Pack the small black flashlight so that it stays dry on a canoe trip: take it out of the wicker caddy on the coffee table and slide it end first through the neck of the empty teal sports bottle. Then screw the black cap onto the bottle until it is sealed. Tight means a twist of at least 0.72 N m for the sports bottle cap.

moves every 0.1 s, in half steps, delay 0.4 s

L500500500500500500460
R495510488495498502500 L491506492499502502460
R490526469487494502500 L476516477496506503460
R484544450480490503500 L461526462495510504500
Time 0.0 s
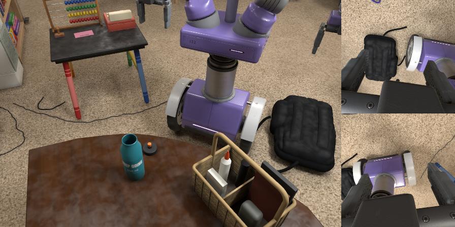C543 R486604486500600500409500542094e501518554 L631611441500600500409500542094e630520508

R480558434473488503500 L451532452493512505464
R477562426468488505500 L444536448492514507500
R475562422465488506500 L442538447492514507500
R475562422465486506500 L442538447492514507500
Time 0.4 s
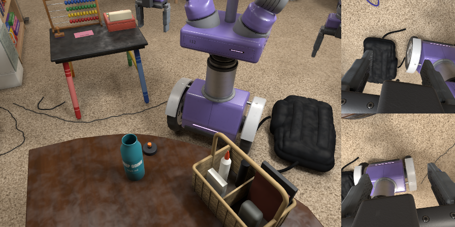C543 R484608481499600494408502539094e501518552 L628613438499600498411499545074e629521506

R476562425468486505500 L442536447492514507500
R476562425468486505500 L442536447492514507500
R477562423465486506500 L442536447492514507500
R476562425465486506500 L442538447492514507500
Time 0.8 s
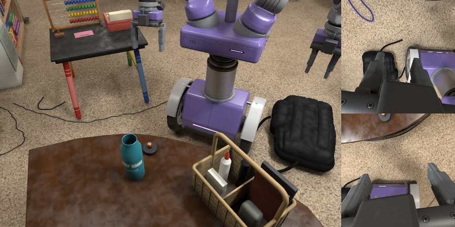C543 R480621465497596471405506530094e499521543 L616621426494600493416498554045e625523496

R476560425466486504500 L442538447492514507500
R476558425466486504500 L442536447492514507500
R476558425465488506500 L444536448492514507500
R478558424465488506500 L444536448492514507500
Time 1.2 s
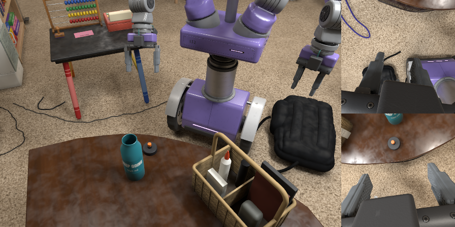C543 R475635449498586449402508517094e489530532 L604629415488599489422497562045e620529484

R480558425466486504500 L442536447491514509500
R479558427466486504500 L442536447492514507500
R481558427466486504500 L442536447492514507500
R489558430468488505500 L442538447492514507500
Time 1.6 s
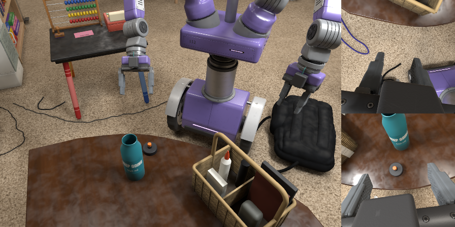C543 R470648433502571430400508505094e471549527 L591637404482597485429497571045e615536474

R497556432470488504500 L444538448492514507500
R503548442475490504500 L450532454492512507500
R499540456480494503500 L459526463493510505500
R500526472487498502500 L474516476495506504500
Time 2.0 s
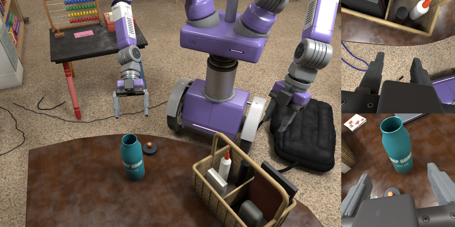C543 R466661417508553415400505493094e457580526 L579645392475595482437498578045e611547464

R496514491495500502500 L490506490
R498502499
hold
hold
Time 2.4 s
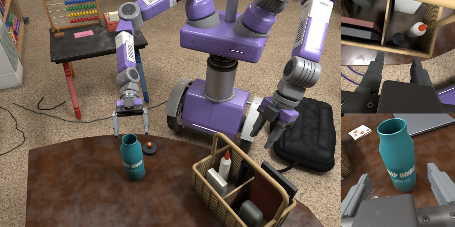C543 R467671406513539409401501487094e457615528 L568652383469593480444500583045e607558457

R502504492 L497510498
R504510481 L491522495
R505518471 L487538490
R504524463 L484548488
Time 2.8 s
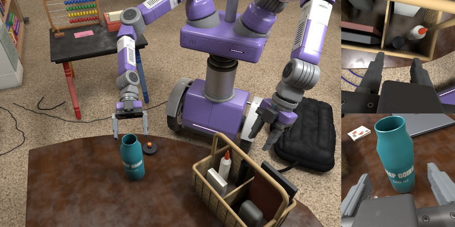C543 R466671405512538408401500486094e459621528 L568652382469593479445500583045e607560456

R506524460 L484552488
R505524462 L484552488
R503520465 L485546489
R503516470 L486538492
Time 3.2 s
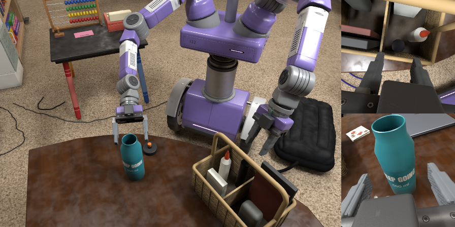C543 R467674400513537408401500486094e463625525 L566658381469593479445500583045e605564454

R504512472 L489530491
R503510474 L491528492
R500508475 L491526495
R500508479 L493522496
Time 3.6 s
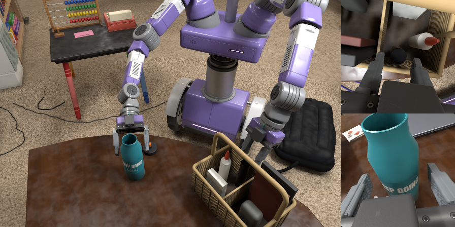C543 R468679393513538408401500486094e474633517 L562669379469593480445500583045e602574451

R504508489 L495514497
hold
hold
hold
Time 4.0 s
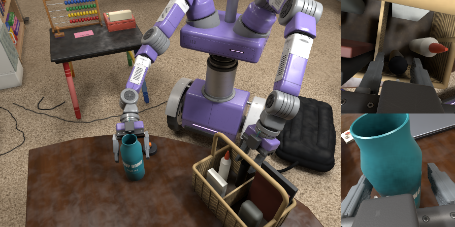C543 R468681387513537408401500486094e484633508 L560674377469593479445500583045e599580450

R498500499500500500460 L501500498500502500460
R498500499500500500460 L500500500500502500460
R501498498500500500460 L500500500500500500460
R500500500500500500460 L500500500500500500461
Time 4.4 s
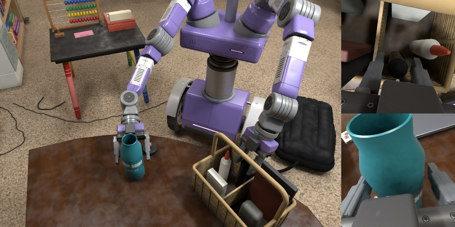C543 R469682386513537408401500486094e489631504 L560676377469593479444500583045e599582450

R500500500500500500460
R500500500500500500490
R500500500500500500490 L500498500
R498488499500500500490 L500482500
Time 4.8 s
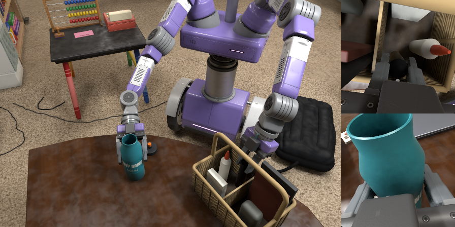C543 R469681386513537408401500486072e490630503 L560676377469593480445500584029e599582450

R498472499 L500458500
R499452502 L500428500
R502438505501500503500 L500408500
R506444510504500509500 L500406500
R509464517507500513500 L500418500
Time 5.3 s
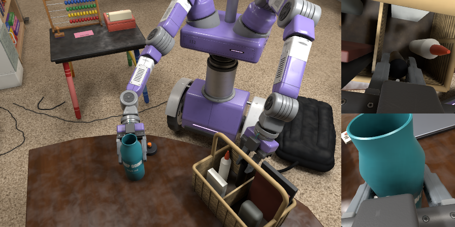C543 R469681386513538408401500486072e488631504 L560675377469593480445500584029e599581450

R510478519507500513500 L500428500
R510486519507500513500 L500428500502498501500
R506490522508500514500 L499424502503498504500
R501490523509500517500e515392469 L501420503503498506500
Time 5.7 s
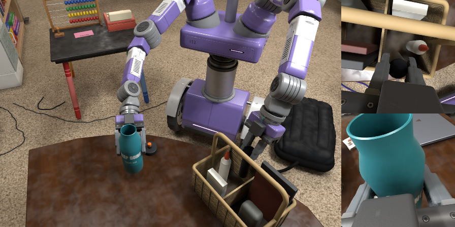C543 R469669387511539409401496487072e474625511 L560657377469593479445500584029e600569452

R500490525510502519500 L503412504507496513500
R499490527509502521500 L502402505511496518500
R500492528511502522500 L494398510513494521500
R503492527511502522500 L478404515514494524500
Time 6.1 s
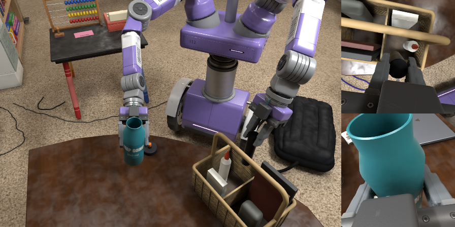C543 R471666391507544410402487486072e469604509 L560641377468593480444499583029e601561456

R506492526511502522500 L452430524515492527500
R505492528511502522500 L431460530516492529500
R505492528511502522500 L412486535517492530500
R506492526510502524500 L403504538518492529500
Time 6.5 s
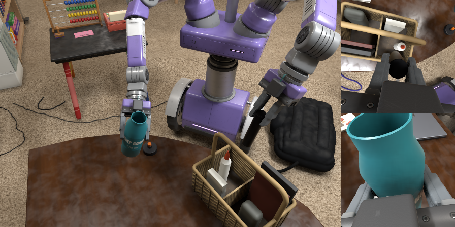C543 R471663397499550413405474486072e476584503 L559621379458589485443486581029e605555458

R506492526511502522500 L401514538517492528500
R506492526511500522500 L401514538515492527500
R506492526509500521500 L400514540515492527500
R506492526509502521500 L403514538515494527500
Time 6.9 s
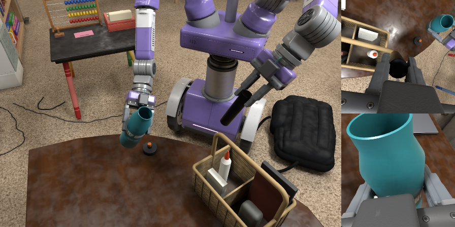C543 R472661403489555417410460485072e486571499 L546610385440580492443465574029e605553459

R503492523508502518500 L419512530514494524500
R505492516506502515500 L439508523510494519500
R501496510 L467504514
L488500505501500503500
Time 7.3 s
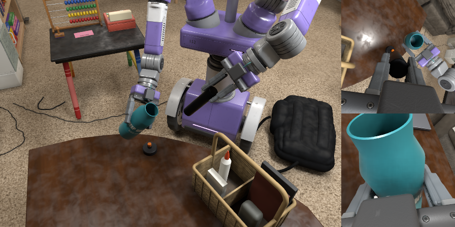C543 R473659409479558421417446482072e498564496 L524613393426567497448445565029e602555458

R500502500502500501500
L500500500
hold
hold
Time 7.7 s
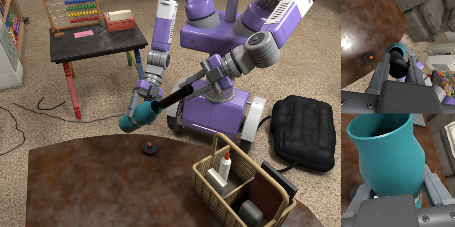C543 R474658413472559424423439481072e506561495 L511615398418557499454434559029e600559457

L494508503
L484516507
L475524511
L472530514
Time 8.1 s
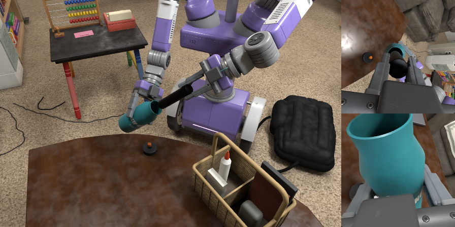C543 R474658413472559425423439480072e507561495 L510615398418557499454434559029e600559457

L469534515
L466538515
L462544518
L459546520
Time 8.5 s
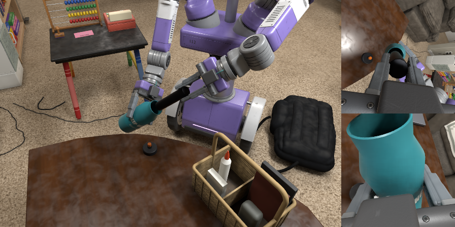C543 R474658413472559425423439480072e507561495 L507619400418557499454434559029e599560456

L462540518
R500498500 L466534515
L475528511
L482520508500500500515
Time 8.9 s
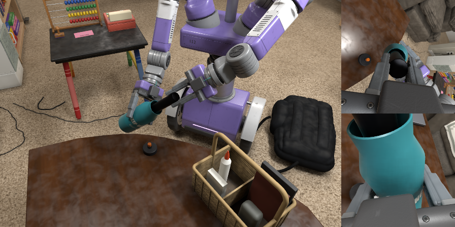C543 R474658413472559425423439480072e507561495 L500627403418557500454434559029e595565455

L491510504
hold
L500500500
hold
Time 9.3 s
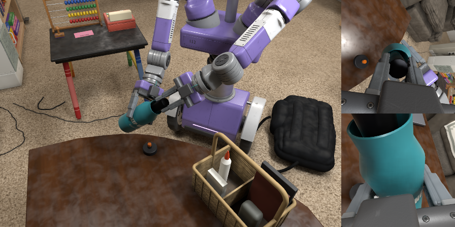C543 R474658412472559425423439480072e507561495 L492635407418557499454434559029e590570454

hold
hold
hold
L517482494500500500532e507484504
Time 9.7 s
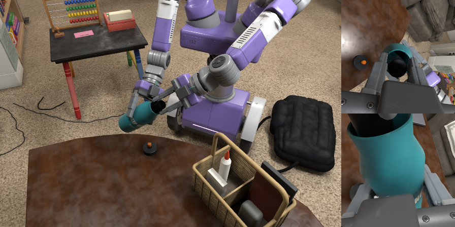C543 R474658413472559425423439480072e507561495 L491636407418557500454434559043e589571453

R500500500498498499500 L534472489498500499500e517470507
R492506502498498492500 L534496501491500491500e515466511
R479516504495496484500 L526536519484500480500e502468513
R468524507490494476500 L515562531481500473500e486474513
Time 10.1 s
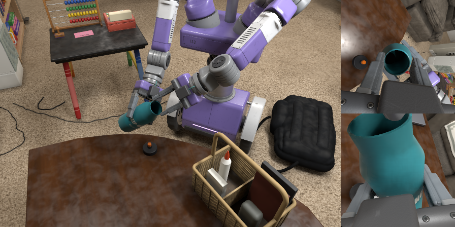C543 R474658412472559425423439480072e507561495 L491636407418557500454434559044e589571453

R463528509489492471500 L508572534479498472500
R461526508488492468500 L504578539479498472500
R460526510488492468500 L502580538477500471500
R460526510486492467500 L498580536477500471500
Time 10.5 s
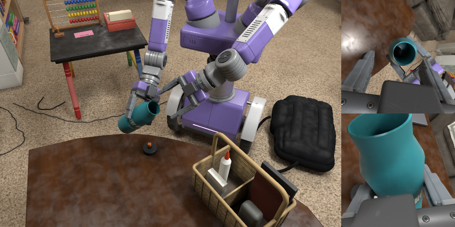C543 R472660413476560423420443480072e499562496 L498637408422563496449441563076e591564455

R460526510486492467500 L491584532479500472500
R460522510489494471500 L482580524483500477500
R461518508490496474500e457570545 L474574518486500481500
R461520508490496474500 L466574511486498483500
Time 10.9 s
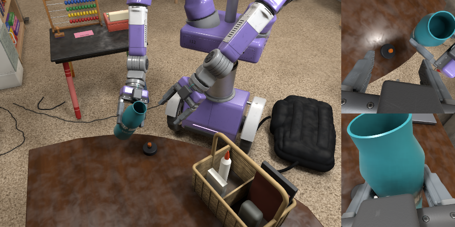C543 R464666414494556418410461480072e475572506 L499653415436576484439464571076e583561458

R461524508489494471500 L455578507486498483500
R465526510491492472500 L451574505487500486500
R473520508491494475500 L457560503490500490500
R483512506494496483500 L474540501495500493500
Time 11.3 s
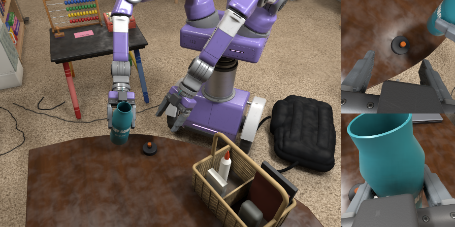C543 R455671416509549413405479479072e459589520 L495670421450583473435485574076e565566465

R491506504 L487518502497500496500
hold
hold
hold
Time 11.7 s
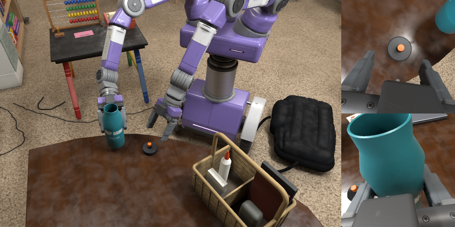C543 R448676418522539411403497475071e460601519 L486686422459585466434498575076e546579475

L494514494
L486528488
L482538483
L481540480
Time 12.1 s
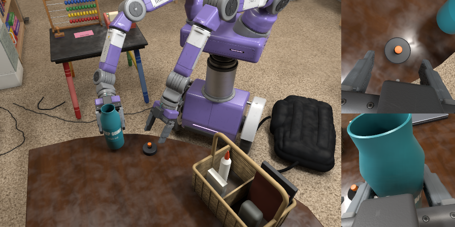C543 R447677419524537410404500474071e461604519 L484688422461585465433500575076e544582477

L484538487
L488532489
L490524490
L492518493
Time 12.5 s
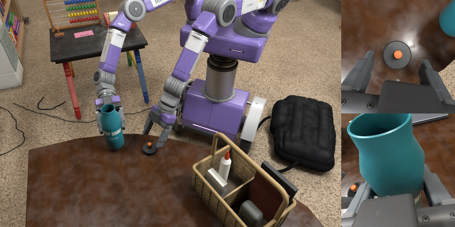C543 R447677419524537410403500474071e461604518 L482693420461585465434500575076e542590478

L495510497
hold
hold
hold
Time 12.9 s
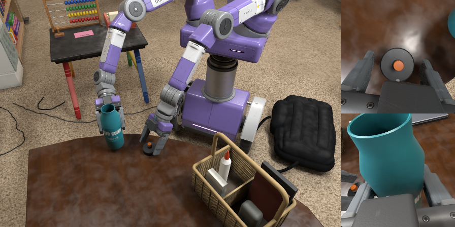C543 R447677419524537410403500474071e461604518 L479700417461585465434500575076e542602479

L501500498500500500460
L500500500500500500460
L500500500500500500460
hold
L500498500500500500460
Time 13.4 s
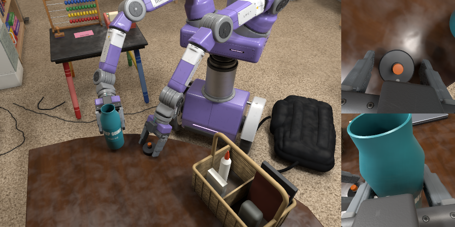C543 R447677419524537410403500474071e461604518 L478702417461585465433500575076e542605479

L500500500500500500490
L500490500500500500490
L500474500500500500490
L503454499
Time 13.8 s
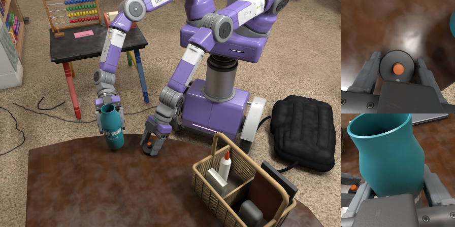C543 R447677419524537410403500474071e461604518 L478702417461585465433500575057e542605479

L511440497
L523436492
L535442487500498500500
L545448486
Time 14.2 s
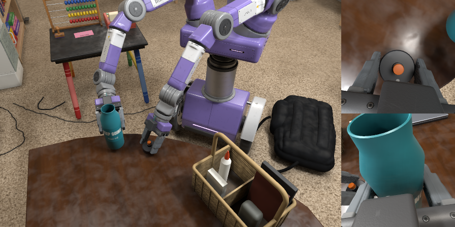C543 R447677419524537410404500474071e461604518 L478698416460585465433500575057e542602479

L546448484
R513500498 L546448484
R538500494 L546448482501498498500
R564500488e495484504 L546448484
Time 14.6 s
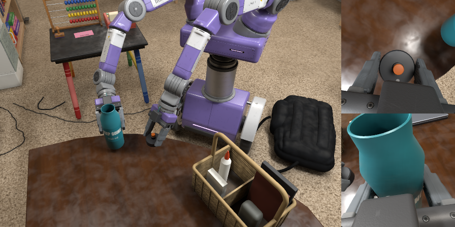C543 R447677419524537410404500474071e461604518 L484685415461585464433500574057e544586476

R584500485e494488506 L548448483
R596500485e495496504 L548450483
R597500483e498504503 L546448482500498500500
R596502485e502508501 L546448484
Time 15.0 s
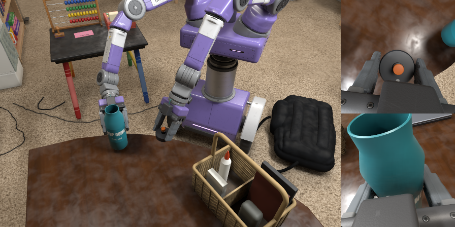C543 R452677417524537410403499474071e461603518 L494673411461585464432500574057e551572472

R597502486 L546448484
R600500485 L544448483
R601500483 L546450484
R597500483 L546448484500498500500
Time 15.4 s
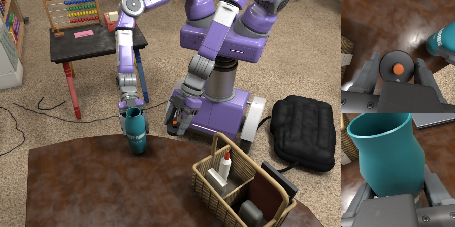C543 R472677414524537410403500474071e460602519 L504662408461585464432500573057e560561470

R597502483 L546448484
R597502483 L534456496500498500500e521466516
R597502483 L516474512500496500500
R586504486 L497498521
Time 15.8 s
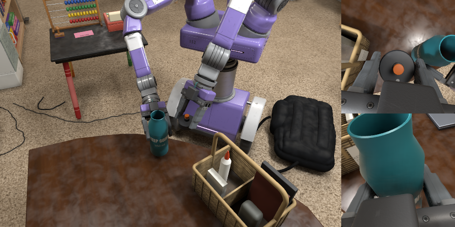C543 R494677410524537410404500474071e463603515 L514651404462585463431500573057e569552470

R565512490 L487522520500498500500
R538516494 L485534515
R515516497501500498500 L492530507500498500500
R504510500500500500510 L500520500
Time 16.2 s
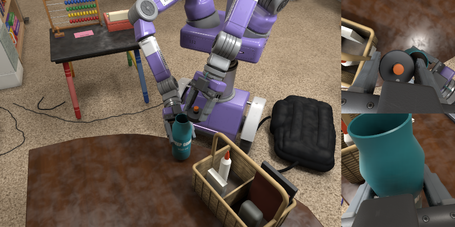C543 R515678407524537410404500474071e473601505 L520643405462585463430500571057e573545473

R500504500500500500506
hold
hold
hold
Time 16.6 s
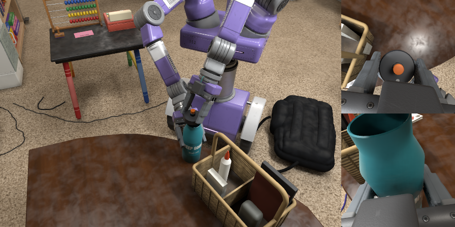C543 R522681405524538411403500474071e480604500 L518650407463585462429500570057e571547473

hold
hold
hold
R500500500500500500460
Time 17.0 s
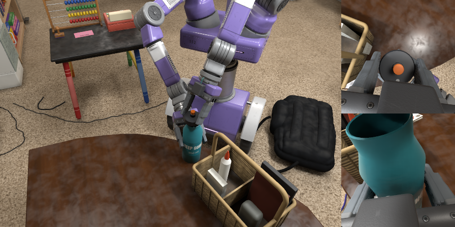C543 R522682406524538411404500474077e480604500 L518650407463585462429500570057e571548472

R500500500500500500460
R500500500500500500490
R500500500500500500490
R500500500500500500490
hold
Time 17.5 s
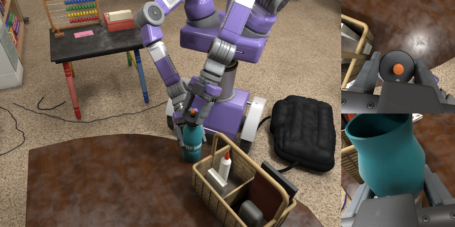C543 R522682406524538411404500474072e480604500 L518650407463585462429500570057e571548472

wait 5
L501502503
L503506504
L504506505
L504508505
L504508505
L503508504
L501508503
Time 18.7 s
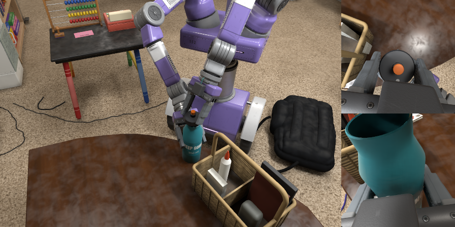C543 R522682406524538411404500474072e480604500 L518651407463585462429500570057e571548472

L501510503
L502510501
L500510500
L500510500
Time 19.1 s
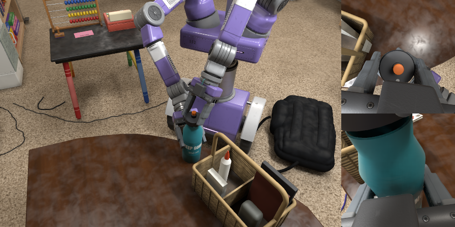C543 R522682406524538411404500474072e480604500 L519652408463585462429500570057e572548471

L500508500
L500508500
L500508500
L500508500
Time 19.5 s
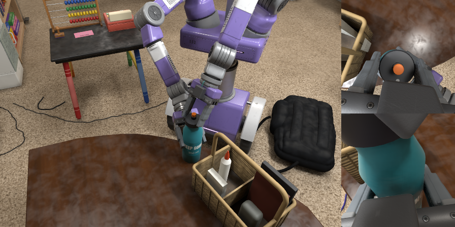C543 R522682406524538411404500474072e480604500 L519655408463585462429500570057e572549470

hold
hold
hold
L500502500500500500517
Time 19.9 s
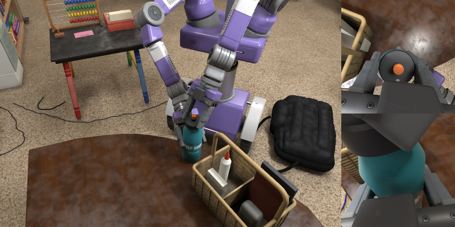C543 R522682406524538411404500474072e480604500 L519656408463585462429500570057e572551469

hold
hold
hold
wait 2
L500502500506496497500
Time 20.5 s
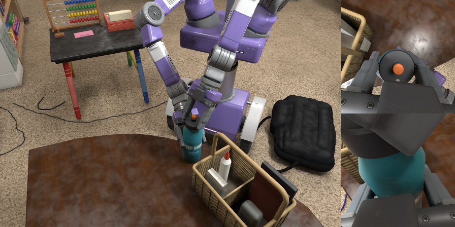C543 R522682406524538411404500474072e480604500 L519657408463585462429500570068e572551469

L502504501516490488500
L502504501522484485500
L502504501523482483500
L504504500524482481500
L502504501524484481500
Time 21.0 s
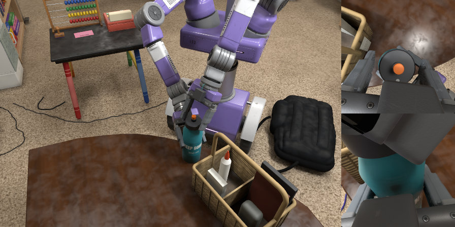C543 R522682406524538411404500474072e480604500 L519657408464586463428500570074e571551470

L503504504523484483500
L504504505525482484500
L503502504526482482500
L503502504524482481500
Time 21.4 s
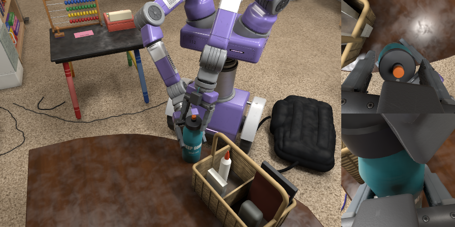C543 R522682406524538411404500474072e480604500 L520658409479595476420498560074e558556476

L504502505518466487500
L503502504510434494500
L502500501503412499500
L497500501500406500500
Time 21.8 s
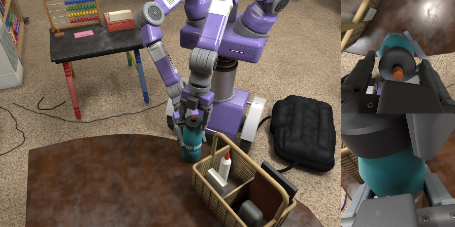C543 R522682406524538411404500474072e480604500 L520659409493599492413498549074e552566474

L500500500500404500500e485510510
L500502500500404500500
L500500500499406502500
L500500500499406502500
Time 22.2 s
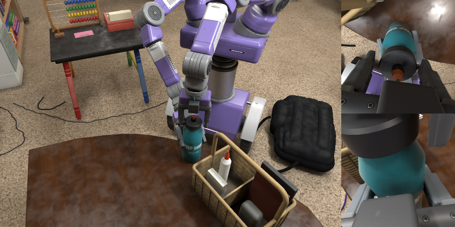C543 R522682406524538411404500474072e480604500 L520659410500600500400500507074e550573473

L500500500500404500500
L500500500500404500500
L501500498500404500500
L500500500500404500500e486516508
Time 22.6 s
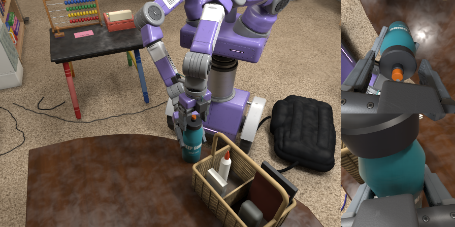C543 R522682406524538411404500474072e480604500 L520659410500600500420500440074e548575475

L500502500500406500500
L498500499500406500500
L500500500500426500500
L500500500500464500500
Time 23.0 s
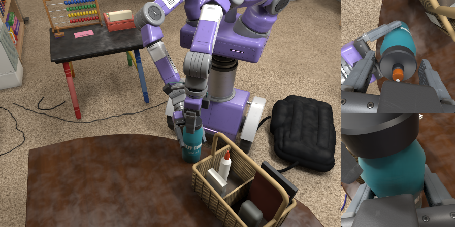C543 R522682406524538411404500474072e480604500 L521659410500600500479500402074e546576476

hold
L500500500
L500500500500500500460
L500500500500500500460
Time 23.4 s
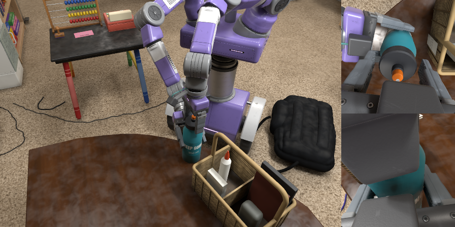C543 R522682406524538411404500474072e480604500 L521659410500600500543500410074e544579478

L500500500500500500460
hold
hold
L500500500500500500460
L500500500500500500490
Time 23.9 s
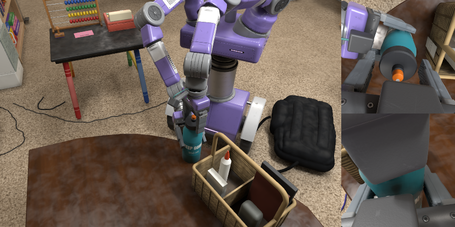C543 R522682406524538411404500474072e480604500 L520659410500600500547500412074e544579478

L500500500500500500490
L500500500500500500490
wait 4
L500500500500528500500
L500500500500560500500
L500500500500584500500
L500500500500600500500
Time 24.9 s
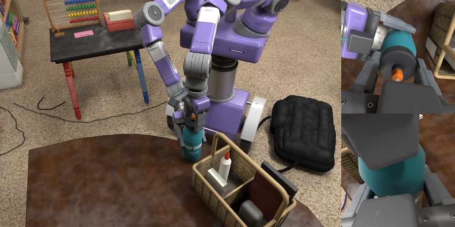C543 R522682406524538411404500474072e480604500 L520659410500600500547500412057e544579478

L500500500500608500500e506492497
L500500500500610500500
L500500500500610500500
L500500500500610500500
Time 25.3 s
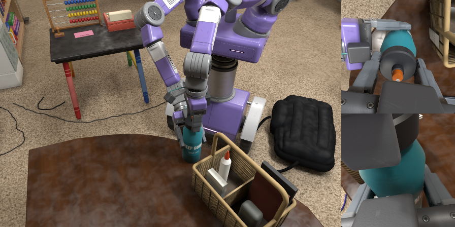C543 R522682406524538411403500474072e480604500 L520659410500600500511500401057e545577477

L500500500500610500500
L500500500500610500500
L500500500500610500500e509494491
L500500500500610500500
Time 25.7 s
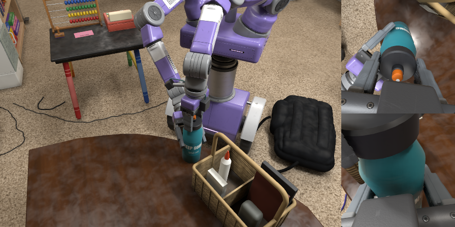C543 R522682406524538411403500474072e480604500 L520659410500600500435500424057e547575475

L500500500500610500500
L500500500500610500500
L500500500500610500500
L500500500500610500500e509496491
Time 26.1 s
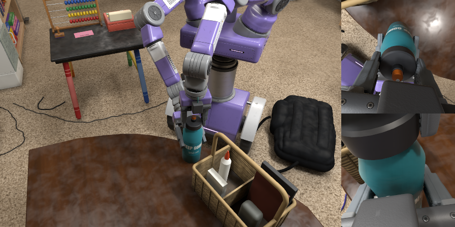C543 R522682406524538411403500474072e480604500 L520659410500600500400500496057e550573473

L500500500500608500500
L500500500500608500500
L500500500500610500500
L500500500500608500500
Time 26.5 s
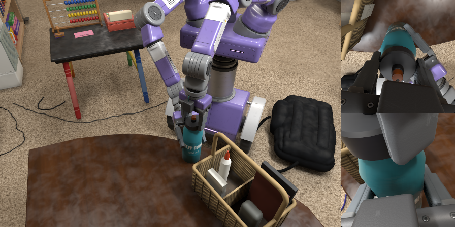C543 R522682406524538411403500474072e480604500 L520660410500600500429500570057e553572471

L500500500500596500500
L500500500500580500500
L500500500500564500500
L500500500500550500500
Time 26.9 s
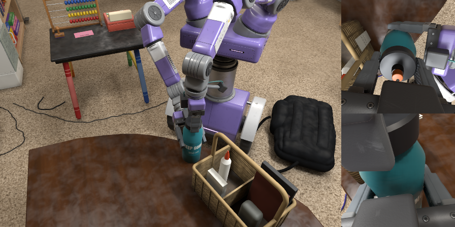C543 R522682406524538411403500474072e480604500 L520660410500600500502500600057e556571469

L500500500500540500500
L500500500500534500500
L500500500500534500500
L500500500500534500500
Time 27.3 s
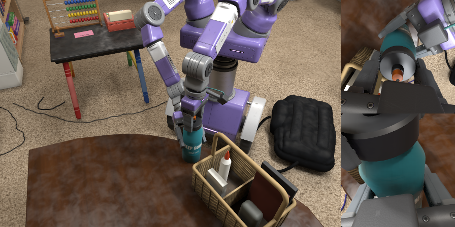C543 R522682406524538411403500474072e480604500 L520660410500600500560500580057e559570467

L502500501500526500500
R500500500500500500500 L500500500500498500500
R497500498500504500490
R499500497500502500490
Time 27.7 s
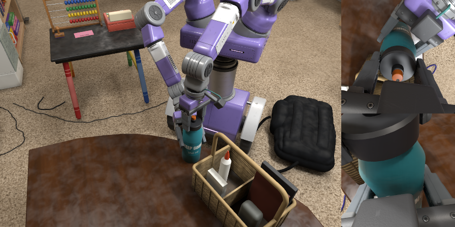C543 R522682405522538410403500476072e480604500 L520660410500600500577500563057e560571466

R499500497500500500490 L498500503502496501500
hold
L498500503502496501519
hold
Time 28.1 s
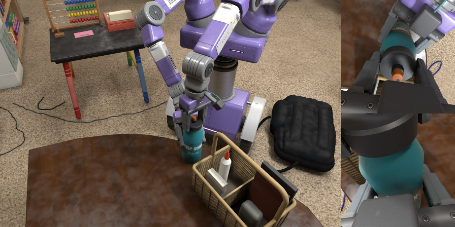C543 R522682406522538410403500476070e480604500 L521660409500600499581501559057e560571466

L496500503502498501500
hold
R501500498500502500500 L499500502
hold
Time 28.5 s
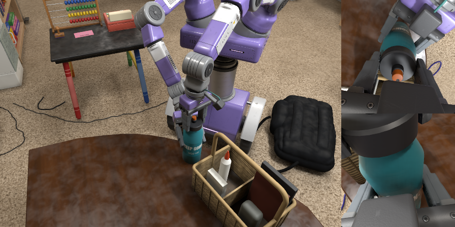C543 R522682406523537410403500475070e480604500 L521660409500600499581501559057e560570466

hold
L500486500
L500468500
R500500500 L502446501
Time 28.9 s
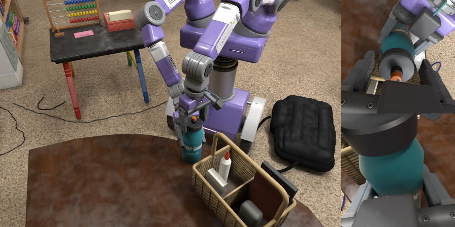C543 R521682406522538410403500477070e481604499 L520660410500600500580501560076e560571466

L506430501
R487486495 L520424505
R470470488500502500500 L538428505
R441468478500504500500 L554430510
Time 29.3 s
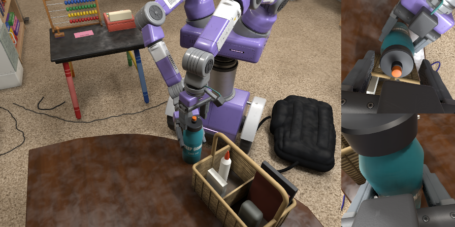C543 R522682406522538410403500477070e481604499 L520655410499600500580501560076e561569466

R415482468500506500500 L563434510
R398492461498506499500 L557444509
R396498460498508499500 L546456508
R399500464500508500500 L529472505
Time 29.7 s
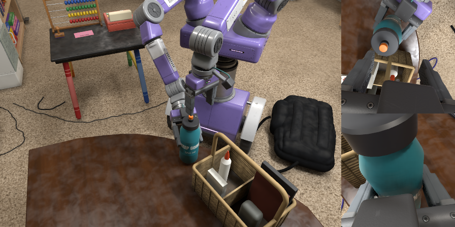C543 R517678404521538410403500477070e479601500 L526639411499600500580501560076e565557469

R407498466500508500500 L512488502
R412500469500508500500e500544512
R417502472500506500500e515530497
R421502474500506500500
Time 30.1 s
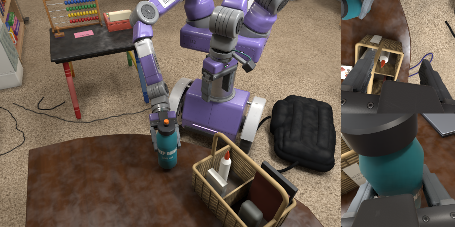C543 R496677396516538409402500482069e474605504 L537628412499600499580501560076e575545472

R439508477
R461518483500504500500
R478522490
R490518494
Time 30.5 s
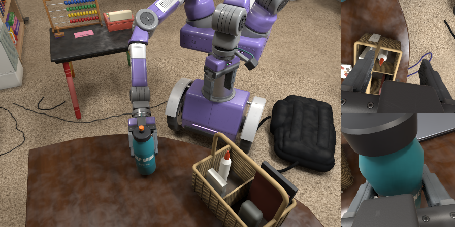C543 R477677389512538408401500487069e475613506 L538627413499600500580501560076e576544473

R497510496498500499500
hold
hold
hold
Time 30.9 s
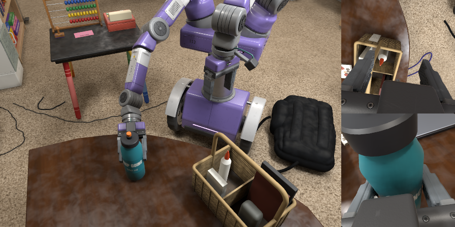C543 R469681386510538408401500489069e484619501 L538627413499600500580501560076e576544473

R499500502500500500525
hold
hold
hold
hold
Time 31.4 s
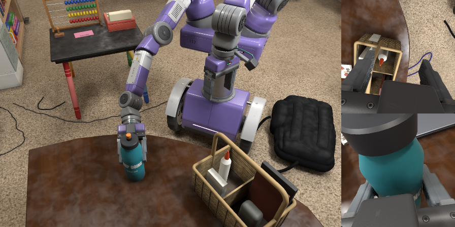C543 R469682386510538408401500489069e488622500 L538627413499600500580501560076e576544473

hold
R498502503
R495496518
R494486536
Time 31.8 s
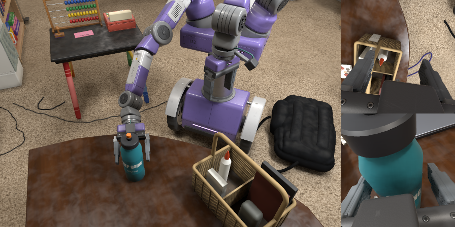C543 R469682386510537408401500489094e487622500 L538627413499600500580501560076e576544473

R492474555
R490466570
R483454580
R479448582
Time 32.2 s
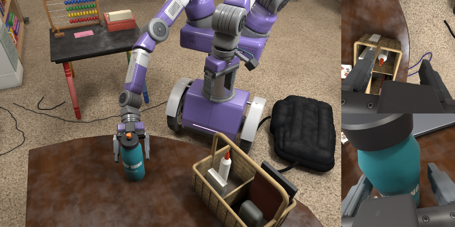C543 R468681389510537408401500490094e484620502 L538627413499600500580501560076e576544473

R480452573e444446567
R483462559e462456552
R490478534
R496492511
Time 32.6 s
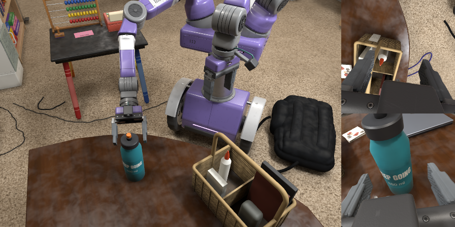C543 R465673404510537408401500490094e463609517 L538627413499600500580500560076e576544473

hold
hold
hold
hold
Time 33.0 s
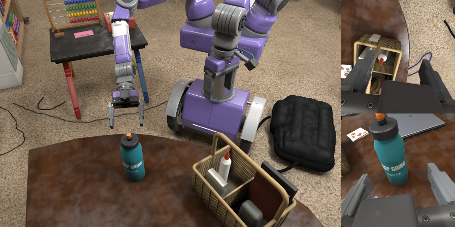C543 R462666414510538408401500489094e454599528 L538627413499600500580501560076e576544473

hold
hold
hold
hold
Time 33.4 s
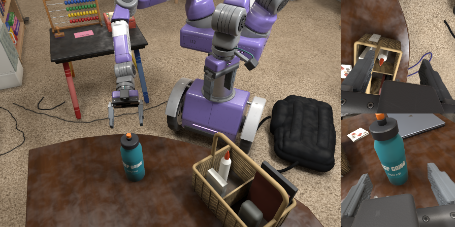C543 R462666414510538408401500489094e454599529 L538627413499600500580501560076e576544473

hold
hold
hold
hold
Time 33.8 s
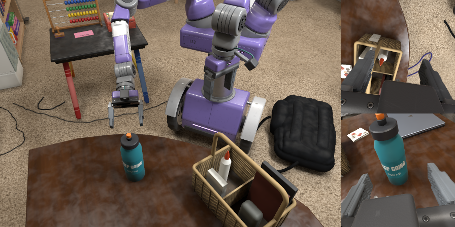C543 R462666414510538408401500489094e454600529 L538627413499600500580501560076e576544473

done
